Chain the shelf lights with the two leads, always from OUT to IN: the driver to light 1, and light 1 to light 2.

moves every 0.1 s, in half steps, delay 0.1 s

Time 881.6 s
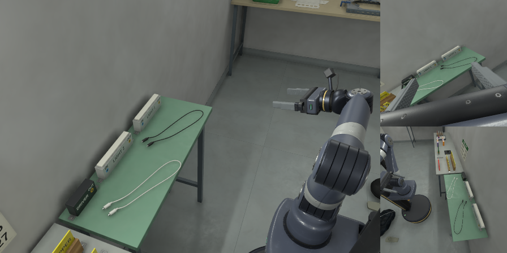C541 R577653454422530554560514579110e579622350

hold
B503496500
B509487500
R499502506 B518474500
R499502508 B526463500
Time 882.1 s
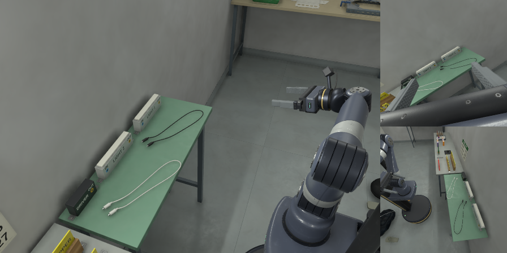C541 R576653459422530554560513579110e578622357

B531455501
B532454501
B530456500
B526462500
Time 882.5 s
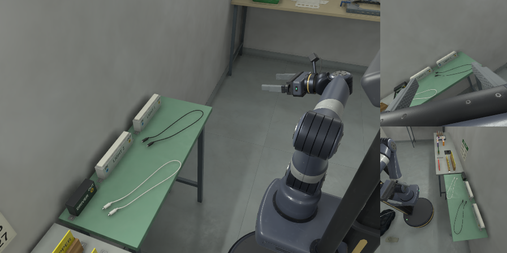C541 R571653483422530554560514579110e574622380

B519472500
B511485500
hold
hold
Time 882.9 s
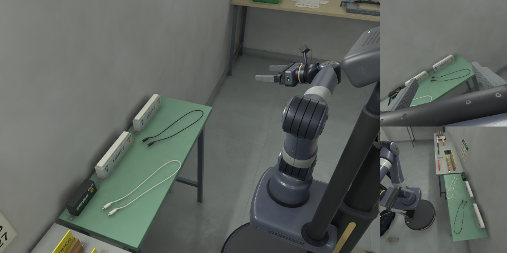C541 R569653493421531554560514579110e572622390

hold
hold
hold
R492506503497496502460
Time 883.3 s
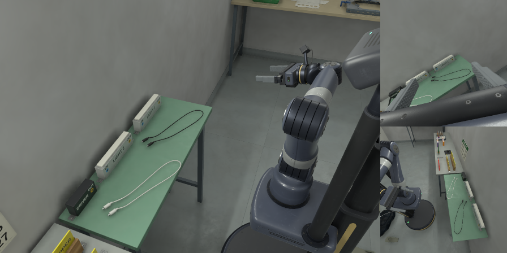C541 R569653492422530554560514579110e572622389

R484512502492490503460
R472520506489482506460
R459528509485474506460
R449536509482470506460
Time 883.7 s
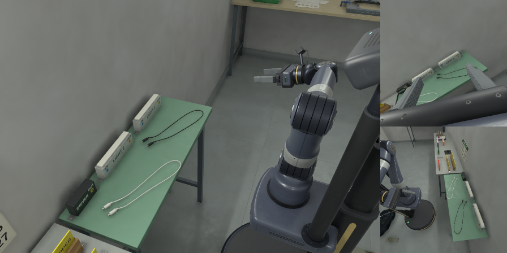C541 R563657493414531541548522585079e581618394

R446542508482468503460
R442544509484466502460
R438546512484464499465
R434550512488464497500
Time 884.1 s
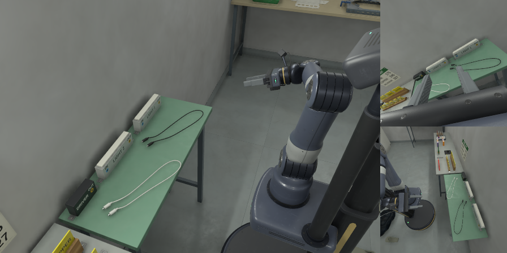C541 R551667495407533514526534591043e592612411

R430554513491464494500
R427558513494464495500
R424560515495462494500
R419564519498462494500
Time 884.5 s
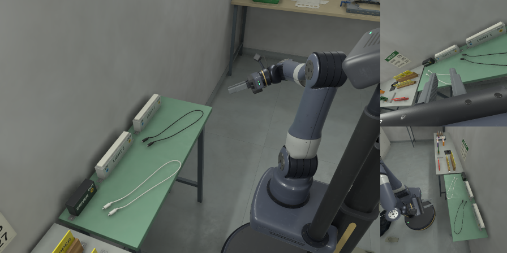C541 R535679497408537485501539592026e594611435

R417566520501466494500
R417566520506468495500
R419564522509468496500
R419564522510470497500
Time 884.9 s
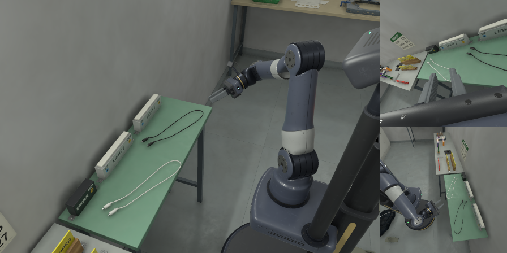C541 R517694502417542464479536591026e585617459

R417566523513472500500
R417566523516474501500
R418566524518474501500
R418564524520476503500
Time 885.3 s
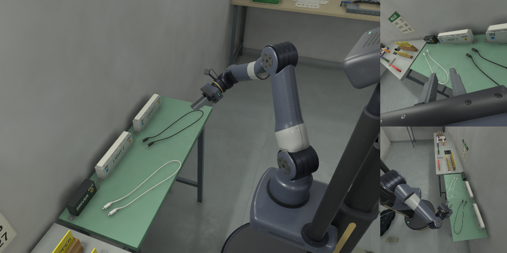C541 R498709506426547452460527587026e571628475

R417564526519478506500
R419564526522478506500
R419564526523478507500
R418564524522480509500
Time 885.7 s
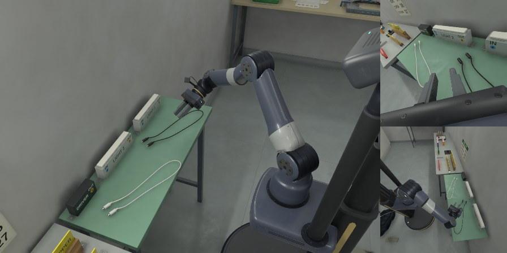C541 R480723512433551446444512582026e557643485

R420566520520484507500
R432560514515488506500
R448550504509490506500
R469536499504494502500
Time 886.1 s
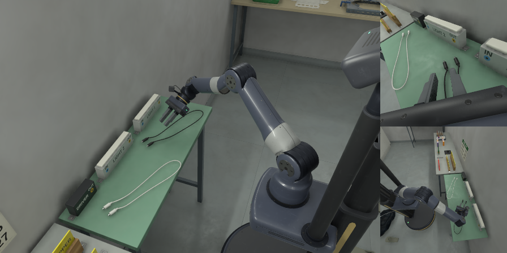C541 R465737514437554445434501575026e546658491

R485522494
R495510496500500500500
hold
hold
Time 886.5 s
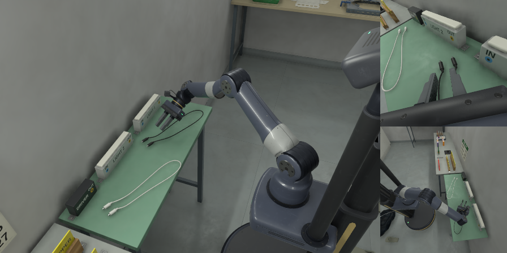C541 R463740514438555444433501575026e544661491

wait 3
R503496498
hold
R503496498
hold
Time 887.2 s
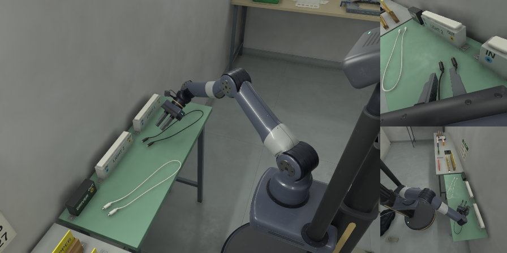C541 R463740513438555444433501575026e544661491

hold
R496506491501498502500
R487514480
R476526465500494500500
R470534457500492500500
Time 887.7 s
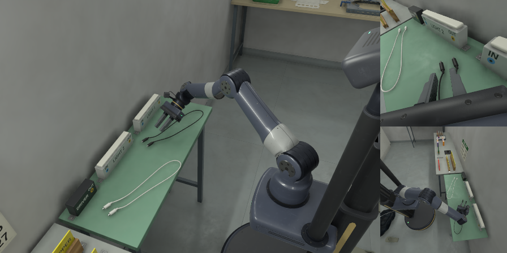C541 R461742511438555443432500574026e542663490

R466540455500492500500
R469538459
R476534468501498502500
R484526479
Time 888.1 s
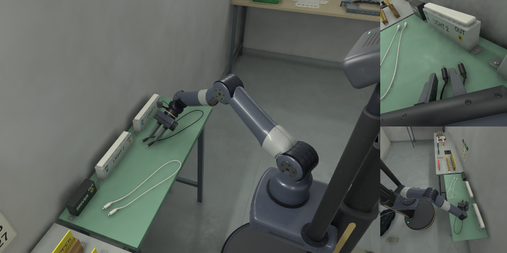C541 R454751502441555440429500570026e536668488

R490518487
R495512494
hold
hold
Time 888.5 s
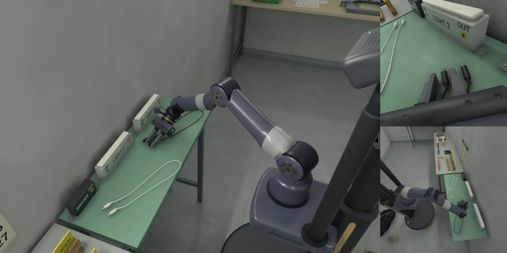C541 R452754500441554440429499570027e534670487

R500502497500500500473
R502498499
hold
hold
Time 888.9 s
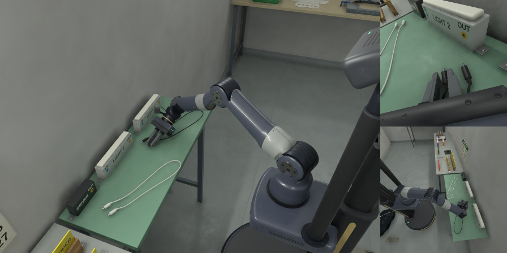C541 R452754499441554440429500570012e534670487

hold
hold
R502482499
R500464497502502499500
R494442482503506498500
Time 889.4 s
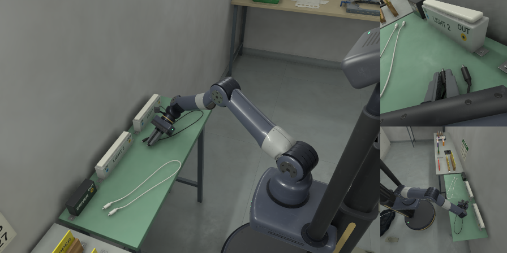C541 R452750499441555441429499571011e535667486

R487434462502514496500
R478446441501522492500
R472470431500530487500
R470490425501534484500
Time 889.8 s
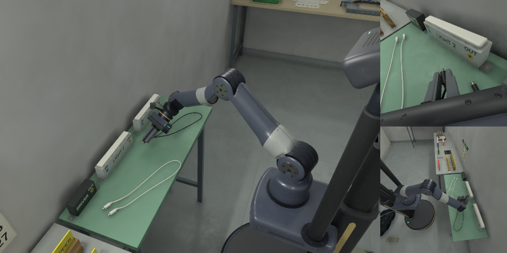C541 R447740488436559451441503581011e536651475

R472498426501534484500
R471502422503534488500
R471502419504536489500
R469502416504536492500
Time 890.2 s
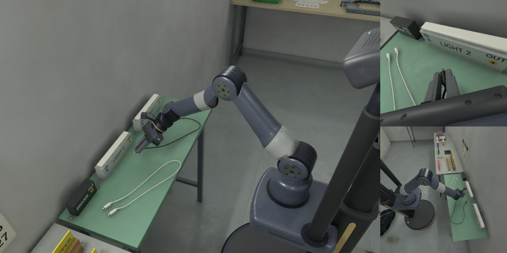C541 R441741472432567470465506593011e534642460

R466502413505536494500
R467502410505536496500
R466500408506538501500
R467500410506538505500
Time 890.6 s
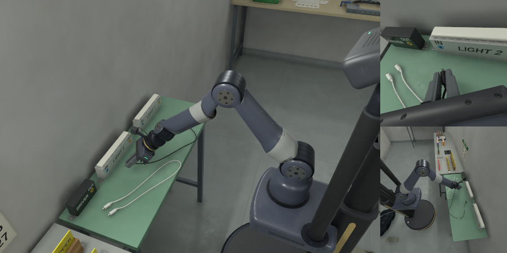C541 R433742452429570492492502600011e531638443

R465500411506536508500
R466498413506534511500
R465498414505534514500
R465500414503532518500
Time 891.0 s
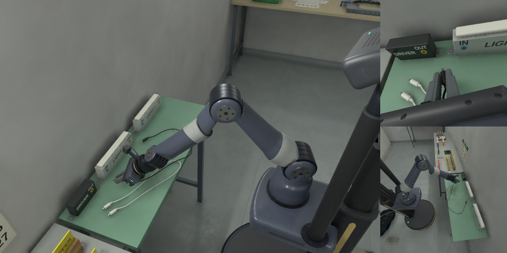C541 R425742433425565515518498598011e527641425

R465506424503528518500
R461518452502522516500
R460530483500514510500
R465522504500506507500
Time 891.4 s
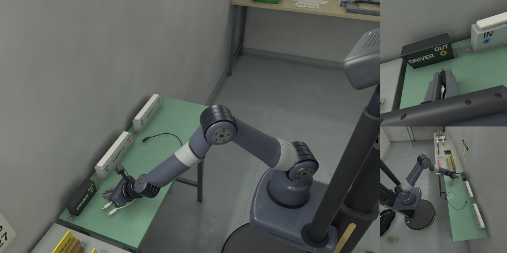C541 R417746422423556529534499594011e520651415

R476506508499502506500
R490498507
hold
hold
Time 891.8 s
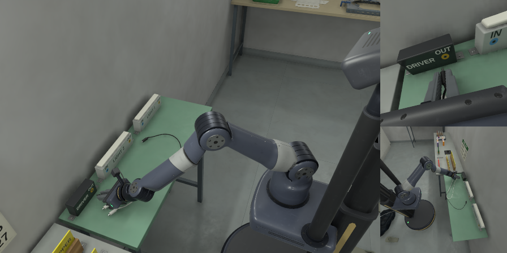C541 R413747423421554530535500594011e518654415

hold
R503498500500502500500
R501496502
R494494509
R489492518
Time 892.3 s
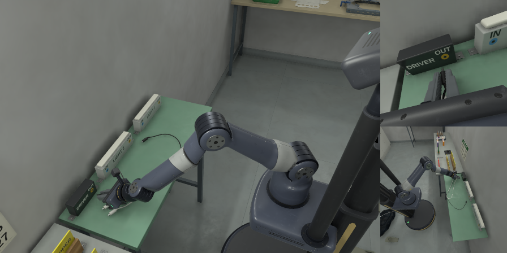C541 R413747424422554530536500593011e518654415

R484492522
R483492520
R482494516
R484496512
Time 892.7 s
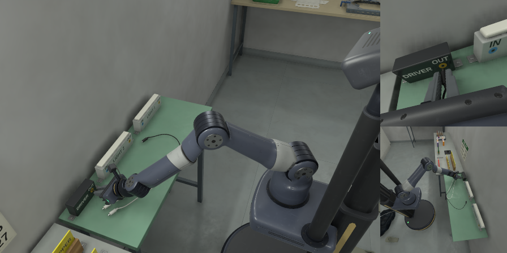C541 R408746428422555530536500593011e517656418

R486496508
R489498506
hold
hold
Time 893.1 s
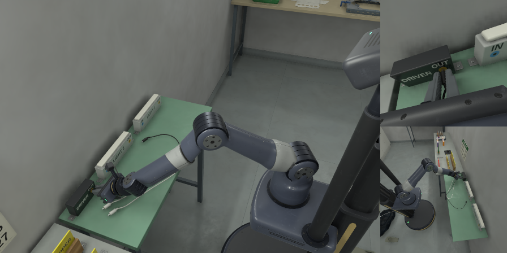C541 R407746428422555530536500593011e516657418

R486498505
R485498506
R483498508
R483498508501500504500
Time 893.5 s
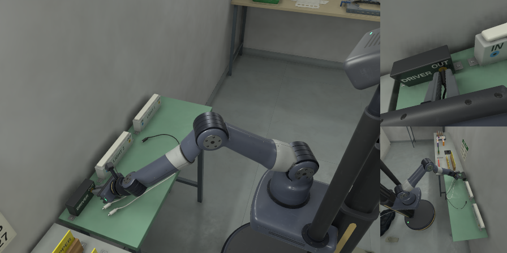C541 R407746428423556530536500593011e516657418

hold
hold
R489498506
R497498502
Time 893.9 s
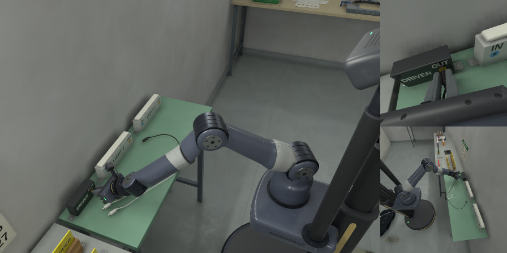C541 R407746428422555530536500593011e516657418

R504496499
R513496498
R518498494
R516498495
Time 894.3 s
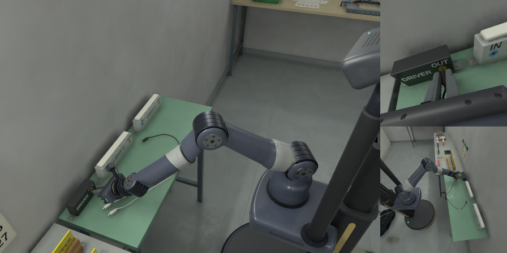C541 R409746428422554531536500593011e517656417

R510498497
R506498501
hold
hold
hold
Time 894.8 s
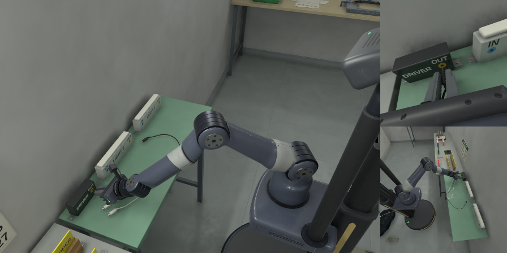C541 R410746427422554531536500593011e517655417

hold
R504498502
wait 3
R495500504
R488504507
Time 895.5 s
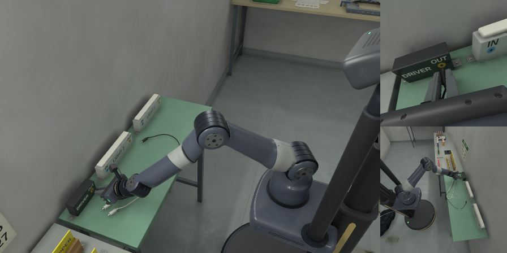C541 R410746427422554531536500593011e517655417

R483504508
R485498506
R488496507
R489496508
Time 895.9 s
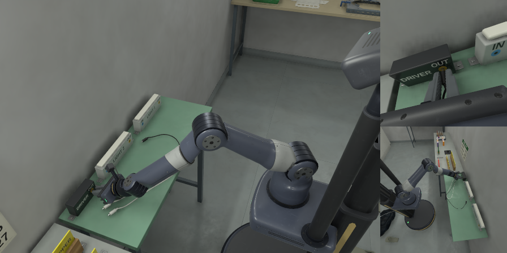C541 R407747428422554530536500593011e515658418

R490496507
hold
hold
R490496507
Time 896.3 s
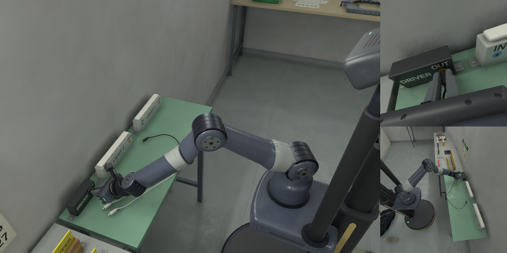C541 R406747429422555530536500593011e515658418

R484498509
R483498510
R484498509
hold
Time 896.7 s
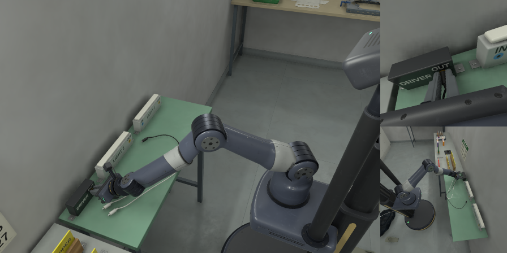C541 R405747429422555530536500593011e515659418

R484498509
hold
hold
R490498507
R495498506
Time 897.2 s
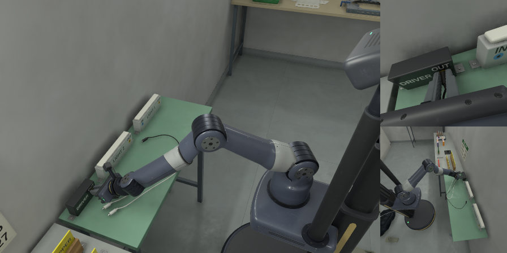C541 R405747429422555530536500593011e515659418

R500496503
R504496502
hold
hold
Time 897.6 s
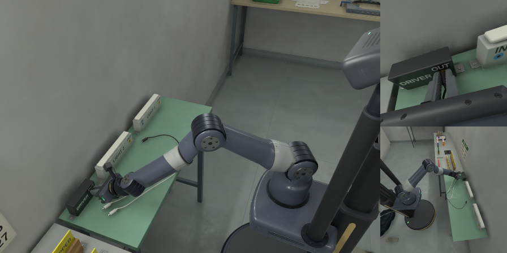C541 R405747429422554530536500593011e515659418

R504496502500502500515
hold
R504496502
hold
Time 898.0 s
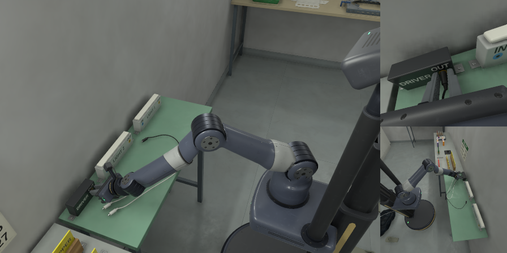C541 R405747429422555531537500593026e515658418

hold
hold
R510486497
R520472497
R539452505502496499500
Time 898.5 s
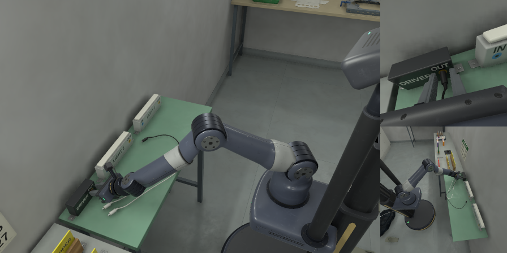C541 R406745429422554531537500593026e517656418

R556442521501492494500
R565454549498484491500
R561476574498476487500
R556492591496472485500
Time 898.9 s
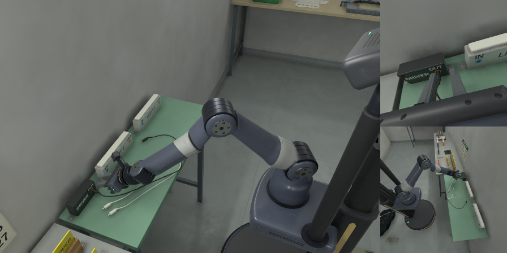C541 R418736436422558523528499596026e527641426

R550500593496470488500
R551506597496468491500
R551506594494470492500
R551504594494470495500
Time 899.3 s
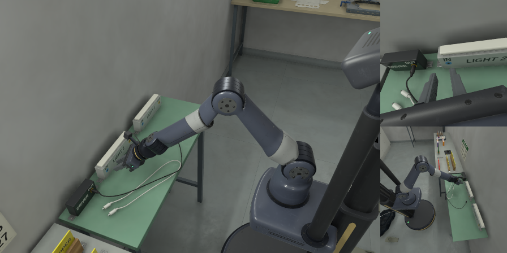C541 R428736455424565504506501600026e533637443

R551506594495470496500
R548504594496470501500
R547502592495470504500
R548500594495468506500
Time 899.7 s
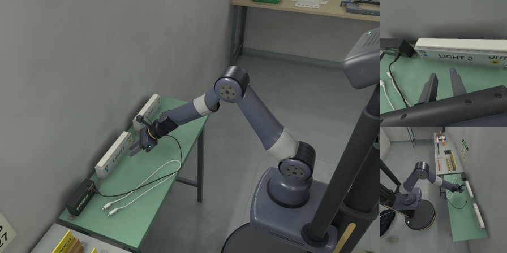C541 R439737476426566484483505598026e537639459

R549500591496468508500
R549500591497466510500
R549500591498466511500
R549502591502468513500
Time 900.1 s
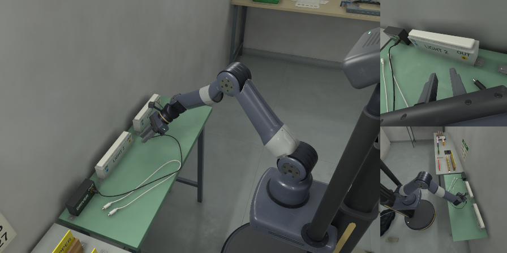C541 R449737496429560464459506591026e540648477

R545504586502470513500
R534512575503480510500
R522522559502490506500
R509522531
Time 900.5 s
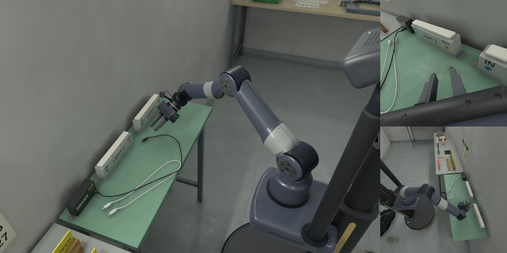C541 R457739514432555452443501582026e543660489

R496520505501498502500
hold
R499504496
R502498499500500500500
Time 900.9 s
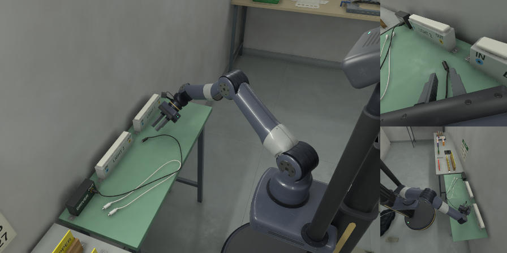C541 R457743516432554451442500581026e542663490

hold
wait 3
R500498497
hold
hold
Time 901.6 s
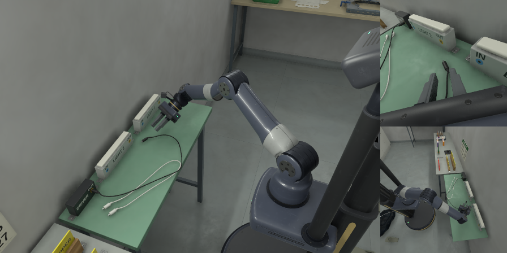C541 R457743515432554451442500581026e542663490

hold
R494504495500496500500
R484510489500492500500
R474516482500486500500
R467522477500478500500
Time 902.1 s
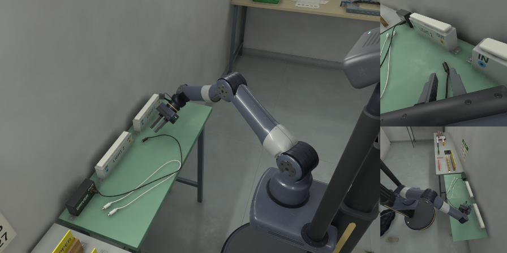C541 R453745513435555447437500577026e539668491

R465528474500480500500
R466530475500486500500
R476524481500492500500
R485522486
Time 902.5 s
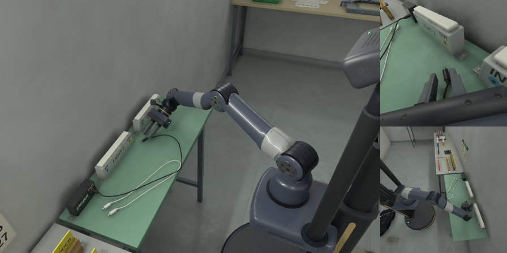C541 R446751509442555440428501569026e533680490

R492516489
R495510494
hold
R502500499
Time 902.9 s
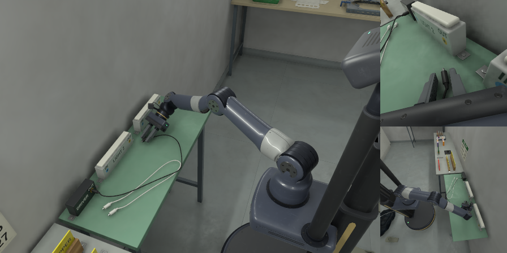C541 R445754507442555439428501569026e532682490

hold
hold
R502498499500500500474
hold
hold
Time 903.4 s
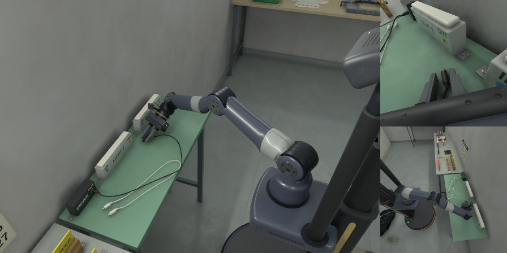C541 R445754507442555439428501569016e532682490

hold
hold
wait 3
R502486499
R503472500501502502500
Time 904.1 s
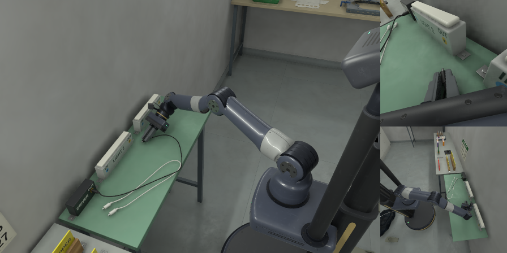C541 R445753507442555440428501569011e532681490

R504464505501514502500
R507466510498526501500
R511472512498532501500
R512480513500536500500
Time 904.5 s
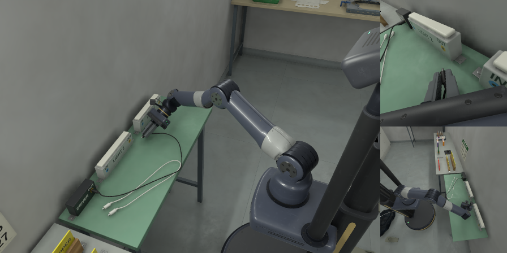C541 R446747509433554450440500580011e536668488

R514484515500536500500
R516486515500536500500
R518490517500536500500
R520492517500536500500
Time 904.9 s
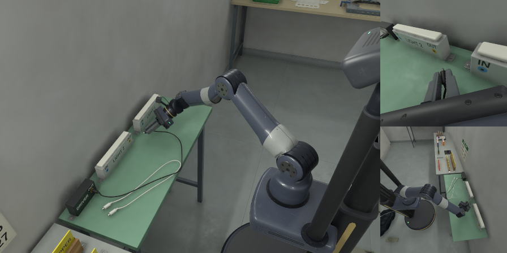C541 R449744513421554470464500593011e540656484

R522496519500536500500
R522496519500536500500
R520496517500536500500
R520496517500536500500
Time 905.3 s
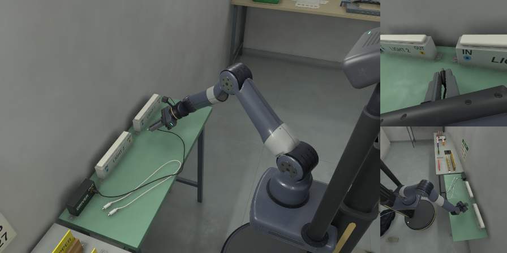C541 R453744517416554492491500600011e543649480

R522500519500538500500
R520502520500538500500
R513506520500536500500
R502510519500534500500
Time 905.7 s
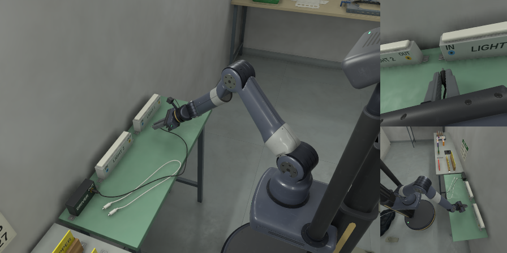C541 R457744521418554516519500598011e543645476

R489512516500530500500
R482510513500524500500
R480504510500514500500
R480500507
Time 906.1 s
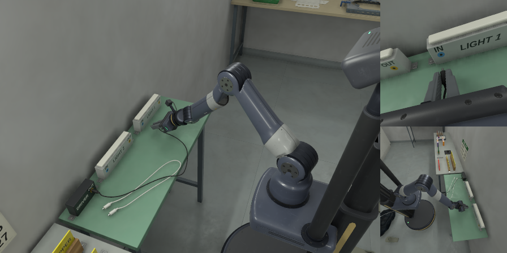C541 R454747524422555530535500594011e539647474

R488498504
hold
hold
hold
R494498505
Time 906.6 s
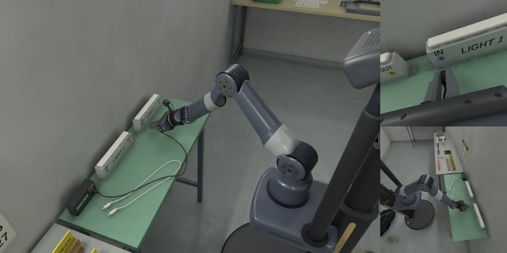C541 R452747525422555530536500593011e538648474

R483498508
R477498510500500503500
R476496511
R477496510
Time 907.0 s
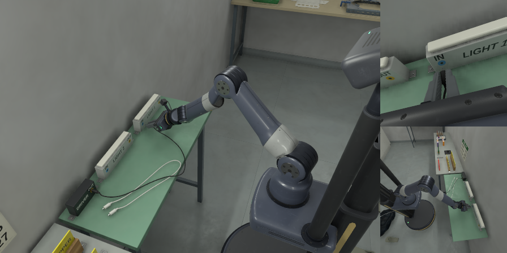C541 R447747527421554530536501593011e536650475

R482498506
R486498505
R488496504
hold
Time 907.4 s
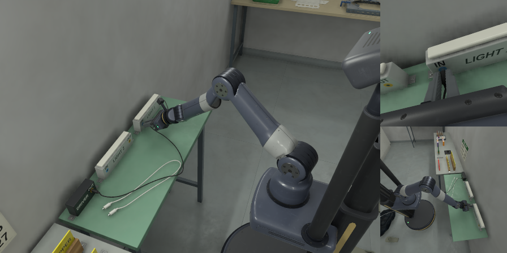C541 R445747528422555530536501593011e535652475

hold
R486498505
R479498509
R474498509
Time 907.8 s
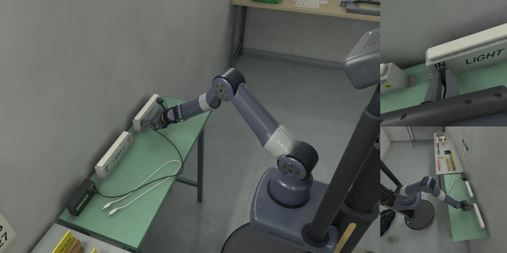C541 R444747528422555530536501593011e535653475

R473498511
hold
hold
R485498506
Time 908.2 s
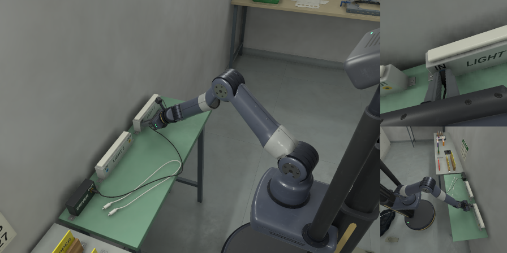C541 R443747529422555529536501593011e535653475

R492498503
R498498501
R503496498
R503496498
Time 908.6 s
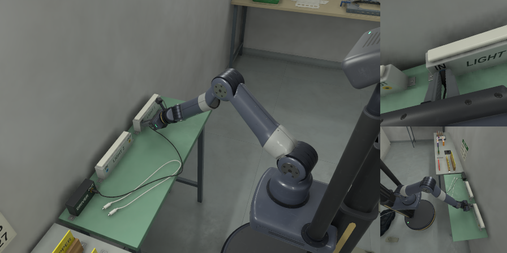C541 R443747529422555530536500593011e535653475

hold
hold
R503496498500500500515
hold
hold
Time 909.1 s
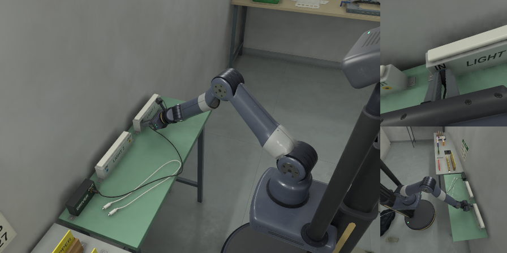C541 R443747528422555530536500593016e535652475

hold
hold
hold
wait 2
R510486497
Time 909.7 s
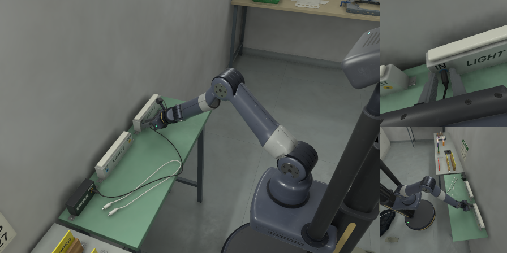C541 R444747528422554530536500593026e535652475

R518472491
R528454471500498500500
R533444447500494500500
R522450420500484500500
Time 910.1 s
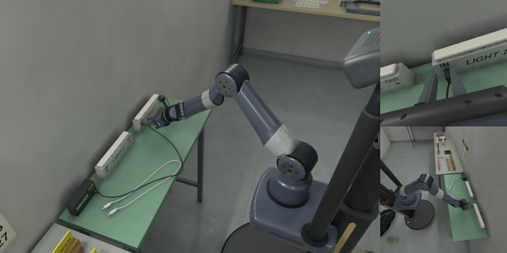C541 R449738522421554528534500594026e540643470

R507470400500476500500
R495490388500472500500
R489500383500468500500
R486502385500466500500
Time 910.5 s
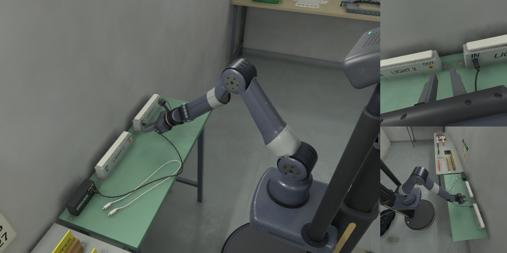C541 R448735499417554512515500599026e542636463

R486504385500466500500
R487504384500468500500
R486502385500468500500
R487502387500466500500
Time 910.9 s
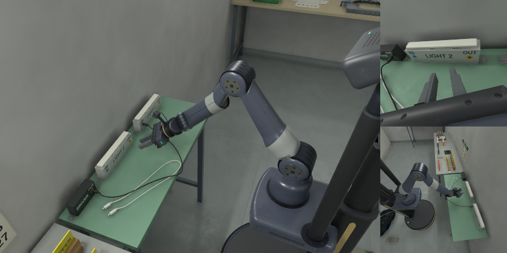C541 R445735475417555492491500600026e539635456

R489502386500466500500
R488502388500468500500
R488502388498468501500
R490502387498468501500
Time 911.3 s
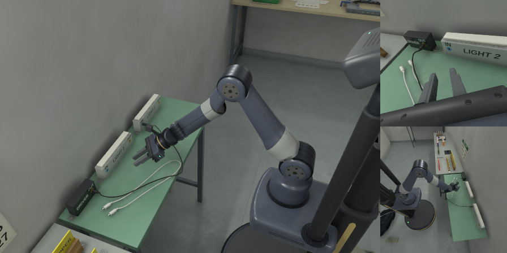C541 R442736450421554472467500594026e536636449

R490502387500468500500
R488504388500468500500
R487508394500472500500
R485516411500480500500
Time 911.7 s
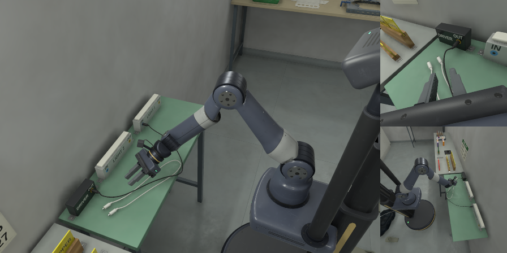C541 R439738426429555455446500584026e531638441

R485520434500488500500
R488520461
R491516482
R496508495
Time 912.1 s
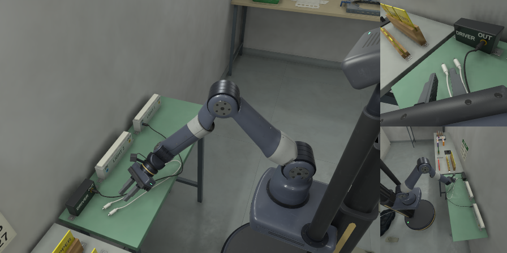C541 R436742416432555451442500581026e527642437

R500502500
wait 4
R504498502
hold
R502496503
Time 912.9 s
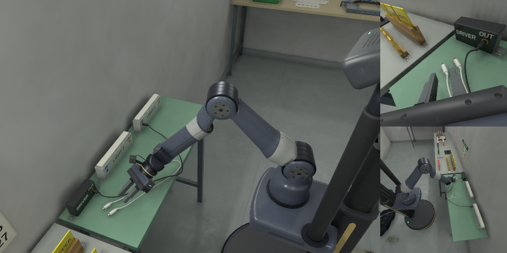C541 R436743416432555451442500581026e526642437

hold
hold
hold
R496504495500496500500
R490510490500492500500
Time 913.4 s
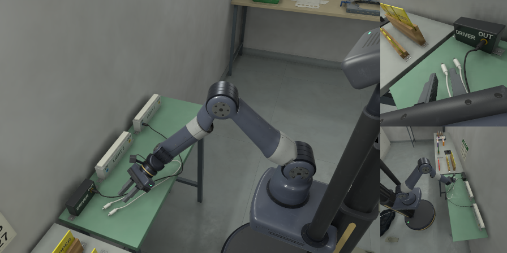C541 R436743416432555451442500581026e526643437

R480518483498486501500
R474524479498480501500
R475530477500480500500
R476532478500486500500
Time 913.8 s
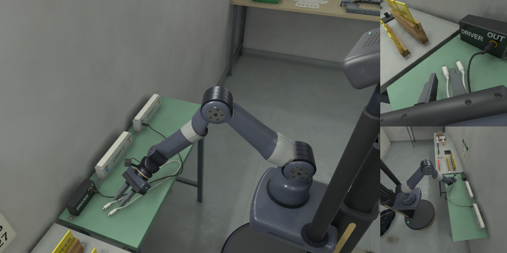C541 R431748412438554443432500574026e520651438

R481526482500492500500
R488520487
R494514492
R498510497
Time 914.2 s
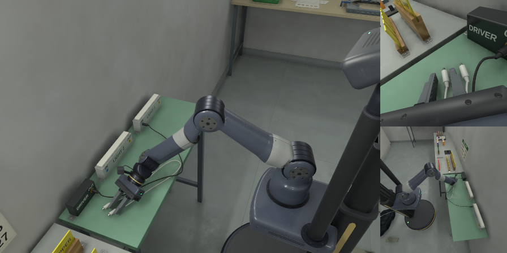C541 R427753408442554440428500570026e516657437

hold
hold
R500500500500500500474
hold
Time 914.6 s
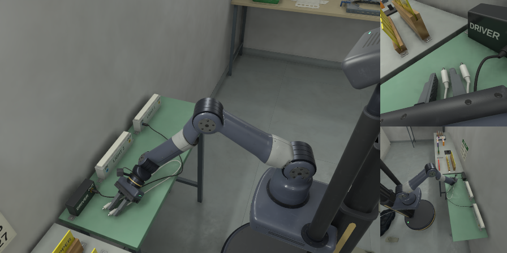C541 R426754408441554440429500570026e516657437

hold
R503500500
hold
hold
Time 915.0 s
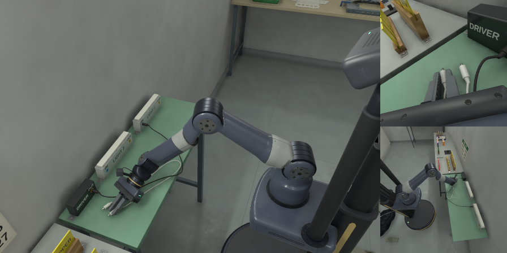C541 R426754408441554440429500570011e516658437

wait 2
R503486500
R504468505
R509440521500502500500
R517428542500506500500
R526442571500510500500
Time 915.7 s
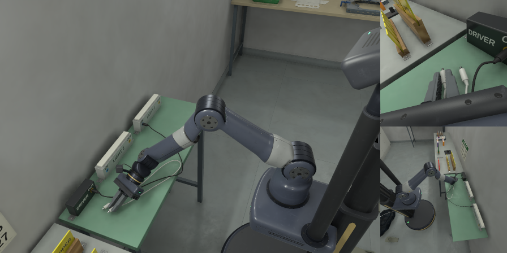C541 R427746411441554441429500571011e521650438

R530466593500514500500
R534486605500520500500
R534494605500522500500
R535498609500524500500
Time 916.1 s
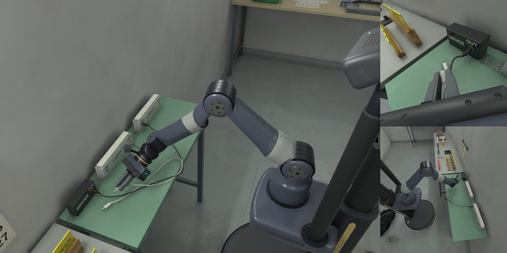C541 R433740431434555448439501579011e528643447

R533500610500524500500
R535500609501526502500
R535500609501526502500
R535500606500524500500
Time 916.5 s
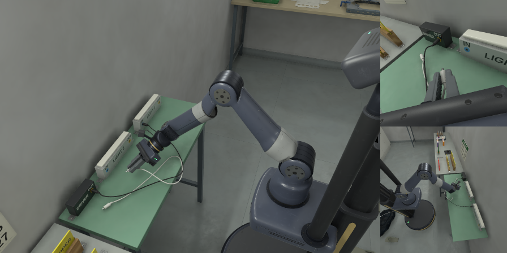C541 R440740454425554462455500589011e533641456

R534500607500524500500
R535500609500526500500
R537500608500524500500
R537500608500524500500
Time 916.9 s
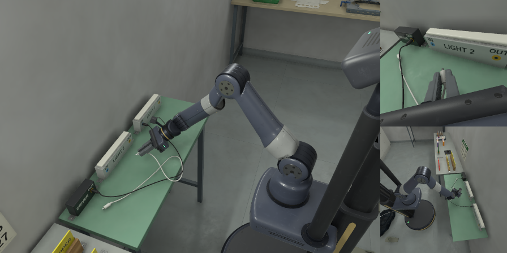C541 R448740478419554476471500596011e539640465

R535500609500526500500
R534500607500526500500
R537498608500524500500
R538498609502524499500
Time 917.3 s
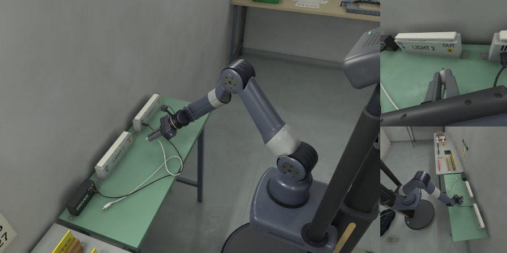C541 R455740501416554491490501599011e544642473

R538498609502526499500
R537500605500526500500
R537500608501526502500
R538500609501524502500
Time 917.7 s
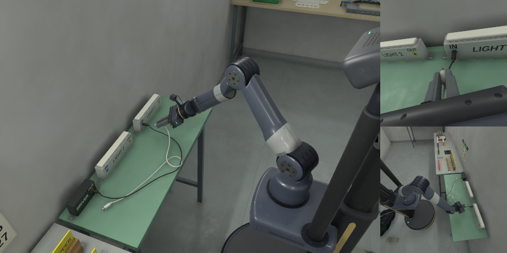C541 R463741525416555507508500600011e549644481

R538498607500524500500
R539498608500526500500
R537500605500524500500
R535504606500520500500
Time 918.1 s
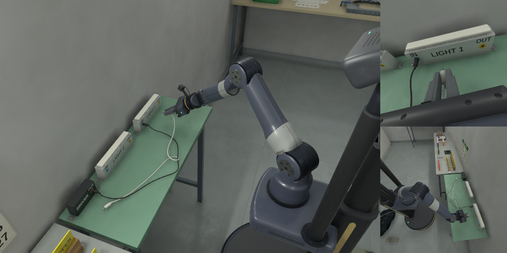C541 R470741549419554522526501596011e553649488

R529510598500514500500
R507522572501510502500
R484530545
R474522522502502499500
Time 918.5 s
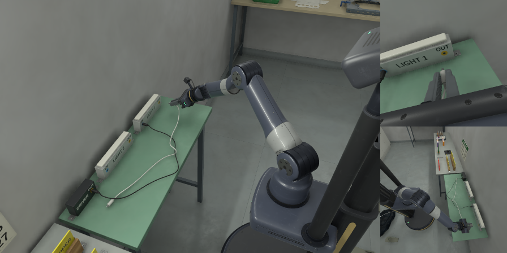C541 R474745567421554529535501594011e553659496

R477506510
R487498502
hold
hold
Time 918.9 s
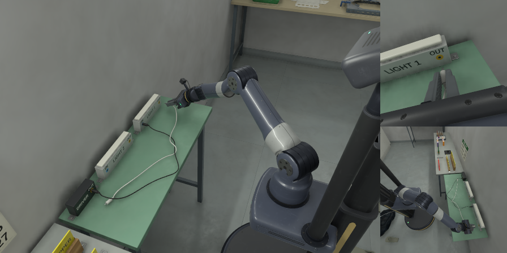C541 R470747570422555530536500593011e551661496

hold
hold
hold
R500498497
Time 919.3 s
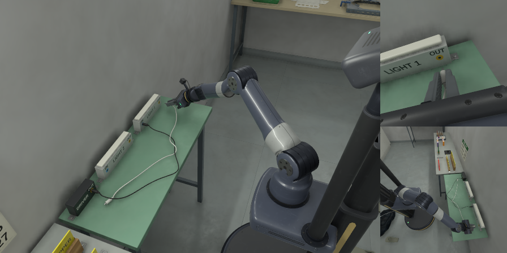C541 R470747570422555530536500593011e551661496

hold
R502498496
hold
hold
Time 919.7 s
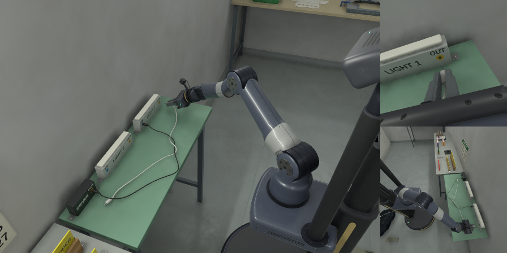C541 R470747569422555530536500593011e551661496

R490498503
R478498507501500502500
R470500507
R469500509
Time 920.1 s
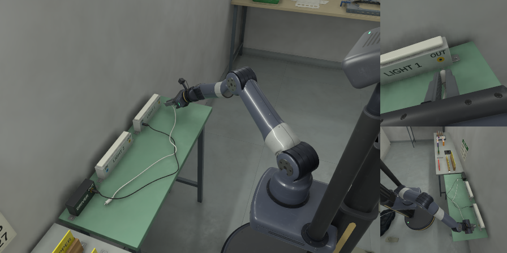C541 R466747570421554530536500593011e549664496

R472498509
R480498507
R486496505
R485498504
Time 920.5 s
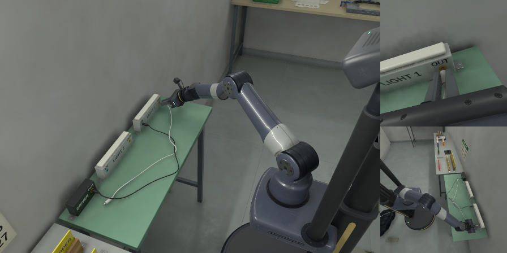C541 R461748572422554530536500593011e547668497

R488498504
hold
R491498502
hold
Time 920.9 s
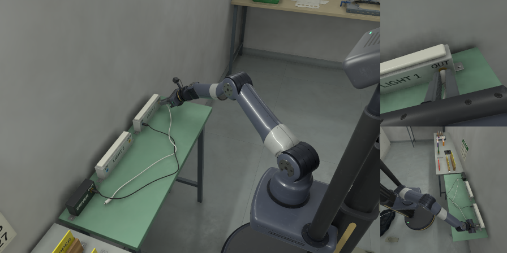C541 R461748573422555530535500593011e547668497

R490498503
R485498504
R479498506
R478500507
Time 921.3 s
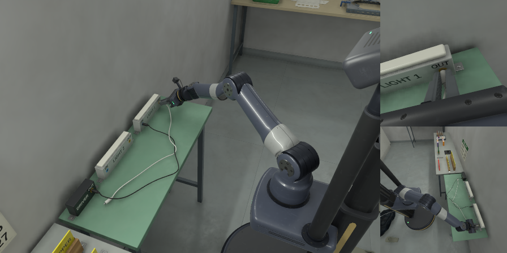C541 R460748573422555530536500593011e546669497

R478500507
hold
R478500507
hold
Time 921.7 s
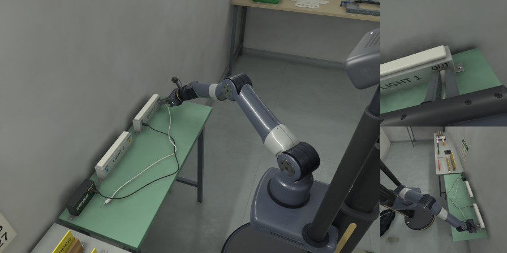C541 R460748573422556529535500594011e546670497

hold
R484500505
R490500503
R496498501
R500498497
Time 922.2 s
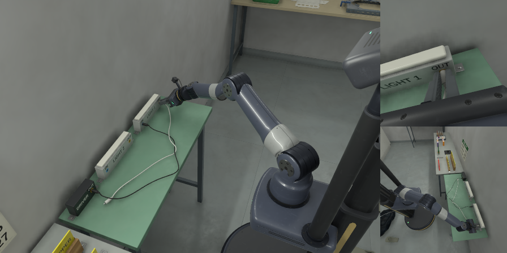C541 R460748573422555530536500593011e546669497

R500498497
hold
hold
R500498497500500503516
hold
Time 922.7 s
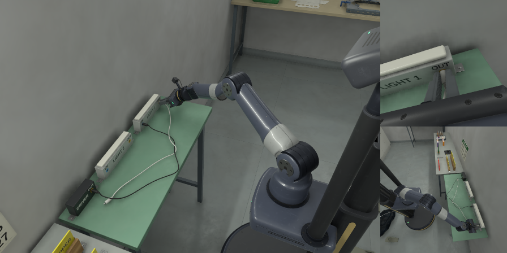C541 R460748573422554530536500593011e547668497

R500498497500500500500
hold
hold
hold
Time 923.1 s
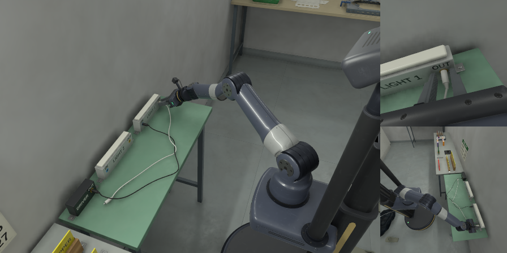C541 R460748573421554530536500593027e546668497

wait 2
R509486496
R518472491
R527454472500498500500
R528444451500496500500
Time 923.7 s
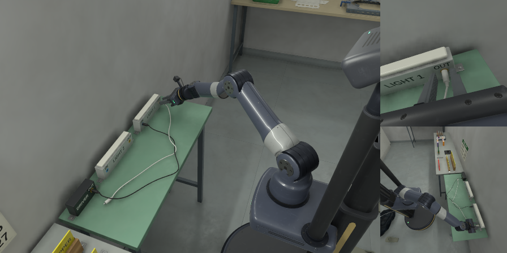C541 R463742570421554530535500594027e549662495

R514450426500490500500
R496468405500482500500
R479486393500474500500
R472496391500470500500
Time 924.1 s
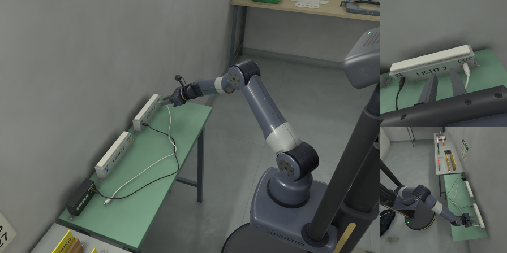C541 R463735551418554520524500597027e550649487

R471502392500470500500
R471500392500468500500
R469500390500468500500
R472500393500468500500
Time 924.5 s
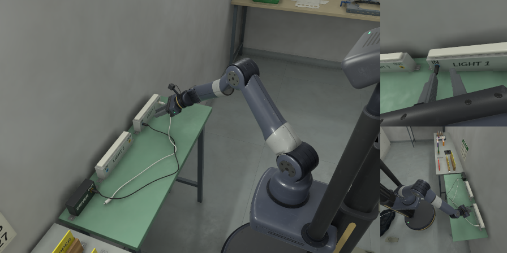C541 R456735528416554501501500600027e547645481

R473502392499468498500
R472502391499468498500
R472500391500470500500
R473500392500470500500
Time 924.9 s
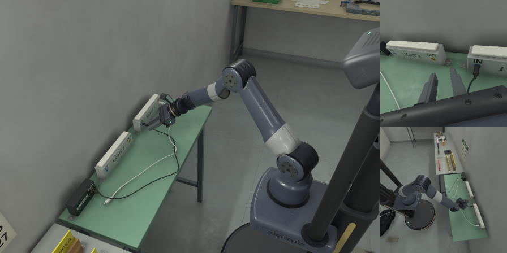C541 R450736504418554481478500598027e543644474

R473500392500468500500
R475500394500468500500
R475500394500468500500
R476500393500468500500
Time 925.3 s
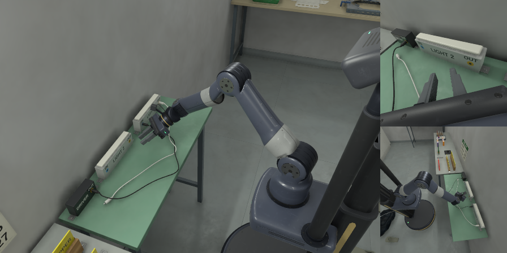C541 R444736481425554463456500590027e538644468

R476500393500468500500
R475500394500470500500
R475500394500470500500
R476500393500470500500
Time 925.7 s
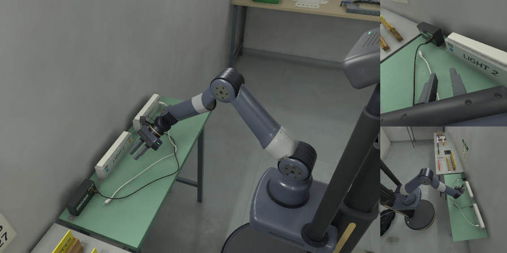C541 R438736458435555447436500577027e531646460

R477502397498472501500
R476506403498478501500
R478514419500486500500
R480520437500492500500
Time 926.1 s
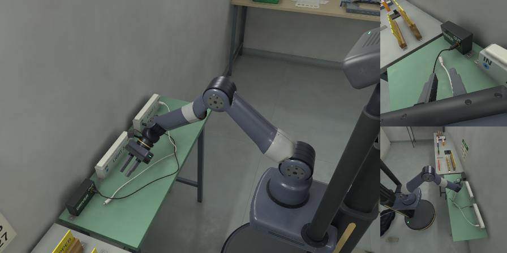C541 R433738437445555437424500566027e525649453

R484518462
R491516482
R498508494
hold
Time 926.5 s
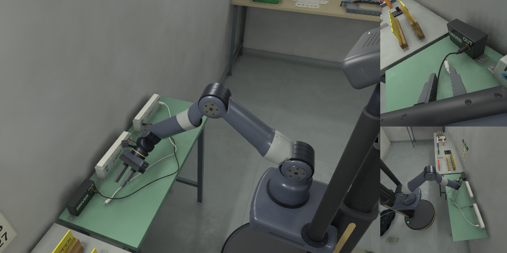C541 R430742432446554436423500564027e522652450

R501498502500498500500
hold
hold
hold
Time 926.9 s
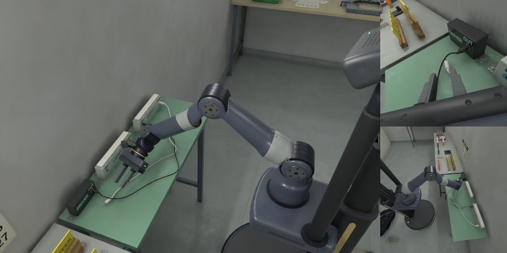C541 R430742432447555435423500564027e522653451

hold
R504498502
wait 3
R497508500
R492522496
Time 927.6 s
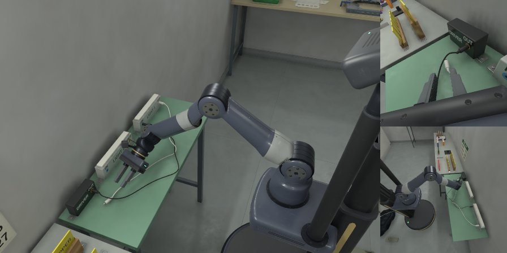C541 R430743432447555435423500564027e521653451

R487536492
R482542489501500502500
R477538483
R477528477
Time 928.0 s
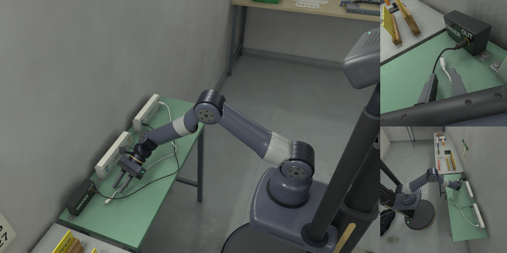C541 R426751429447555435423500564027e517661450

R479514476
R483504478
R483500478
R484500479498500501500
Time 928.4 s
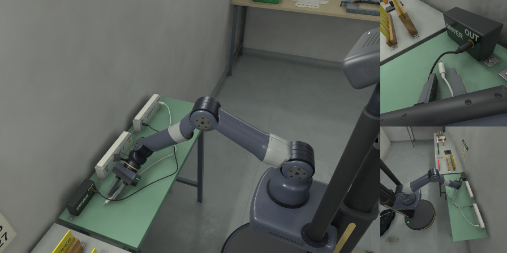C541 R421754424447555436423500564027e514665447

R487500482
R491500484
R496498491
hold
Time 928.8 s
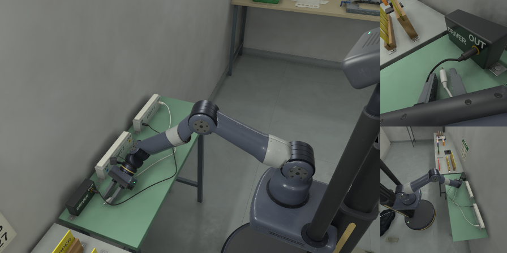C541 R419754421447554435423500563027e513666445

hold
R503498500500500500473
R504498499
hold
hold
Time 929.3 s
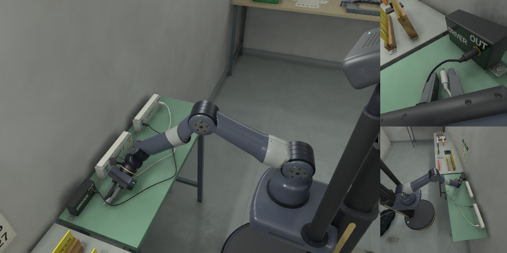C541 R419754421447554435423500563013e513666445

hold
hold
R511492512
R521488524500502500500
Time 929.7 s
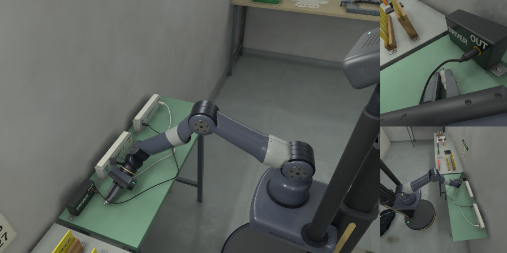C541 R420754422447554435423500563011e513665446

R528482534502510496500
R531484537504516489500
R523486533508524484500
R514492525508530481500
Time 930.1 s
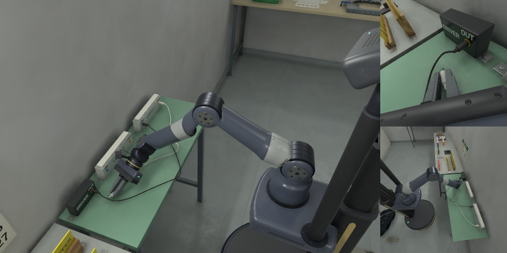C541 R425751429443560443431503572011e518657447

R509494518508534484500
R509494518509536486500
R510492520508536487500
R509490521507536490500
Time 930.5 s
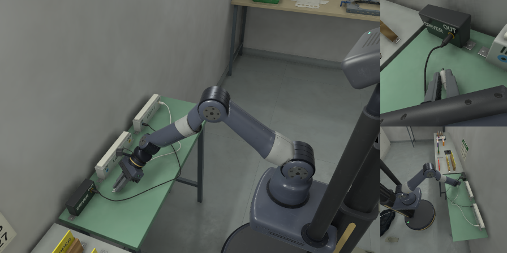C541 R426750433439570463452505588011e522649443

R509490521508538494500
R510490520508538497500
R510488523507538500500
R510488523507536502500
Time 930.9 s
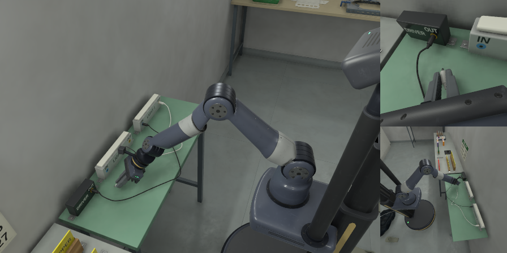C541 R428748438433573485479501598011e525644438

R510488523505538506500
R510490523503538508500
R508490527503538510500
R506492528502536513500
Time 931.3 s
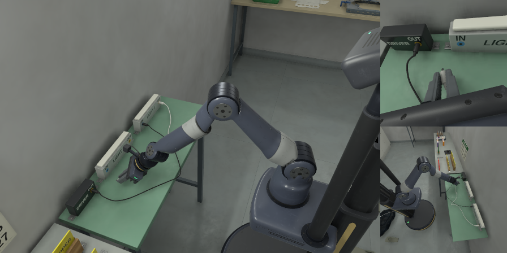C541 R429746443428569507507497600011e527641434

R502498526502534516500
R497502522502530519500
R492504519500526520500
R487502520502522519500
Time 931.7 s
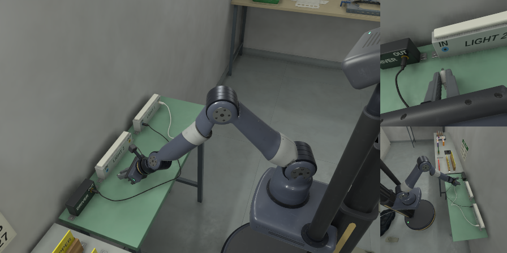C541 R428746448424559525530498595011e525643431

R482502516500514513500
R481498512500506507500
R489498508
hold
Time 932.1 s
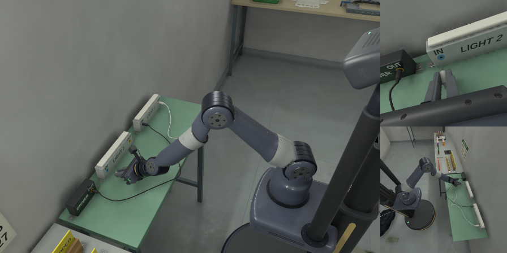C541 R424747451422554530536500593011e522647430

hold
hold
R492498503498500501500
R482498509
R474500512
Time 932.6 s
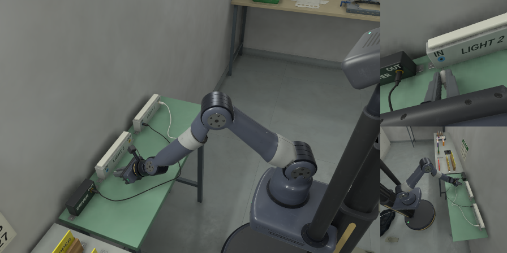C541 R422747451422554530536500593011e521648431

R474498512
R477498510
R482498509
R486498508
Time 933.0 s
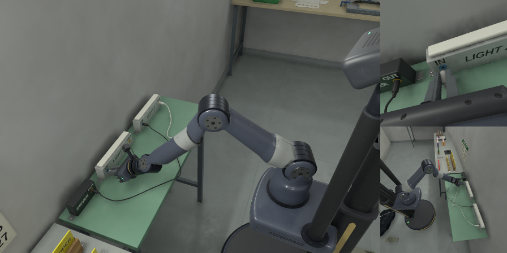C541 R417747454422554530536500593011e519651432

R488496504
R491496504
hold
hold
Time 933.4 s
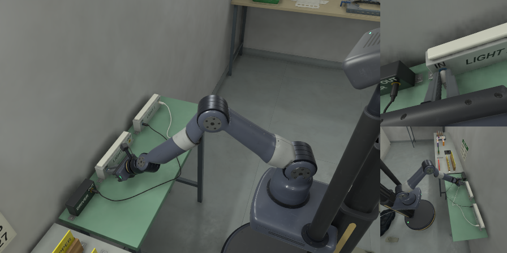C541 R416747454422555530536500593011e519652432

R488498504
R482498506
R480498507
R482498506
R480500507
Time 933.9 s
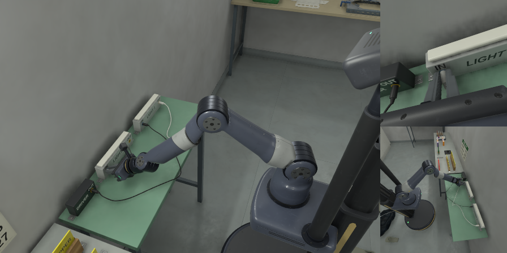C541 R415747454422555530536500593011e518653433

hold
hold
R486498505
R494498502
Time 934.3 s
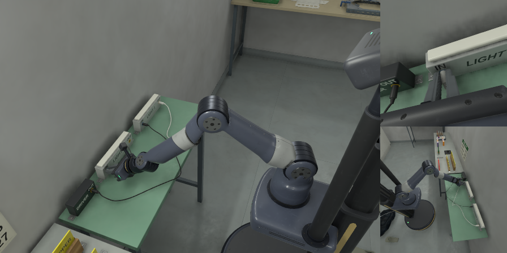C541 R415747454422556530536500593011e518652433

R498498501
R503498498
hold
hold
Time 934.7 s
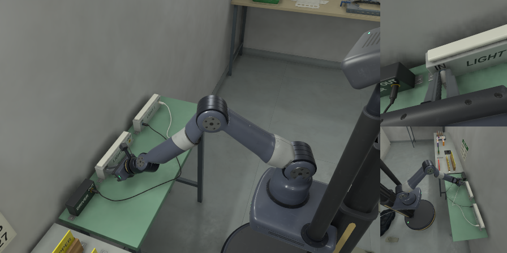C541 R415747454422554530536500593011e518652433

R504496499500500500515
hold
hold
hold
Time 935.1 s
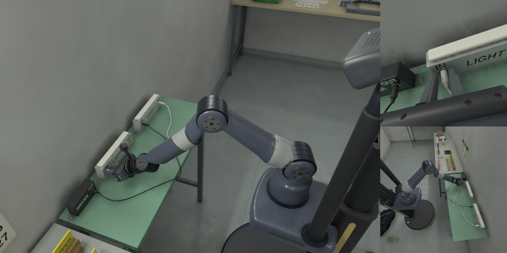C541 R415747454422554530536500593026e519652432

R501498502
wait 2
R503498500
hold
R503496500
R509488498
R516476495498500501540
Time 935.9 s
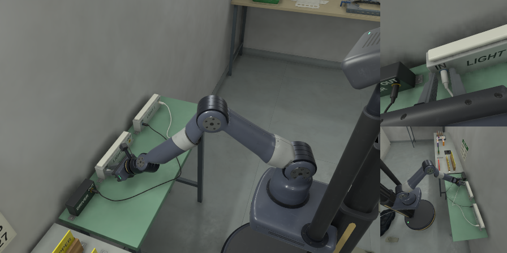C541 R416746454422554530536500593026e519651432

R528456491498500501540
R539440488500500500538
R548430484
R554426482
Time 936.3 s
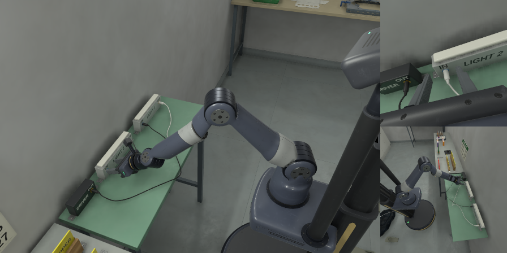C541 R423735451421554530536501593058e527640431

R556428481
R553430480
R548442484
R539454488
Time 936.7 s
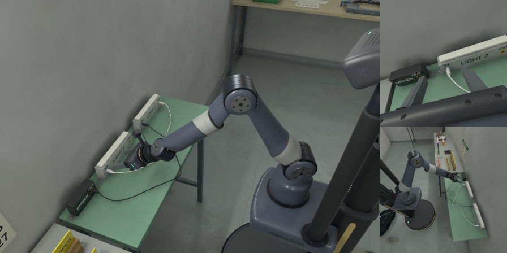C541 R434720447421554530536501593069e541628428

R525470493
R516482495
R509490498
hold
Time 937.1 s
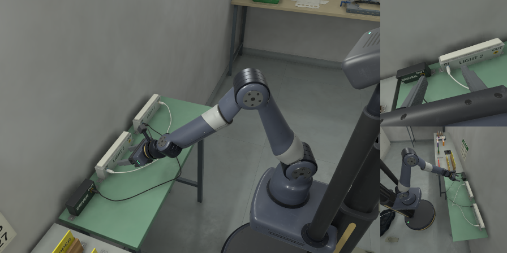C541 R438716446422554530536501593069e545625427

hold
hold
hold
hold
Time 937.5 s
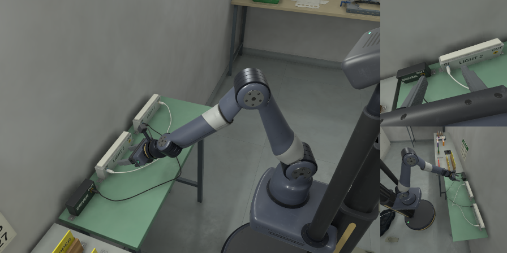C541 R438716446422554530536501593069e545625427

hold
hold
hold
hold
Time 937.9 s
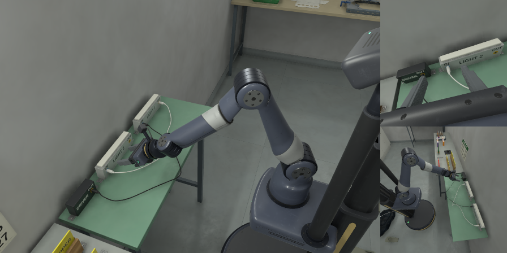C541 R438716446422554530536501593069e545625427

done
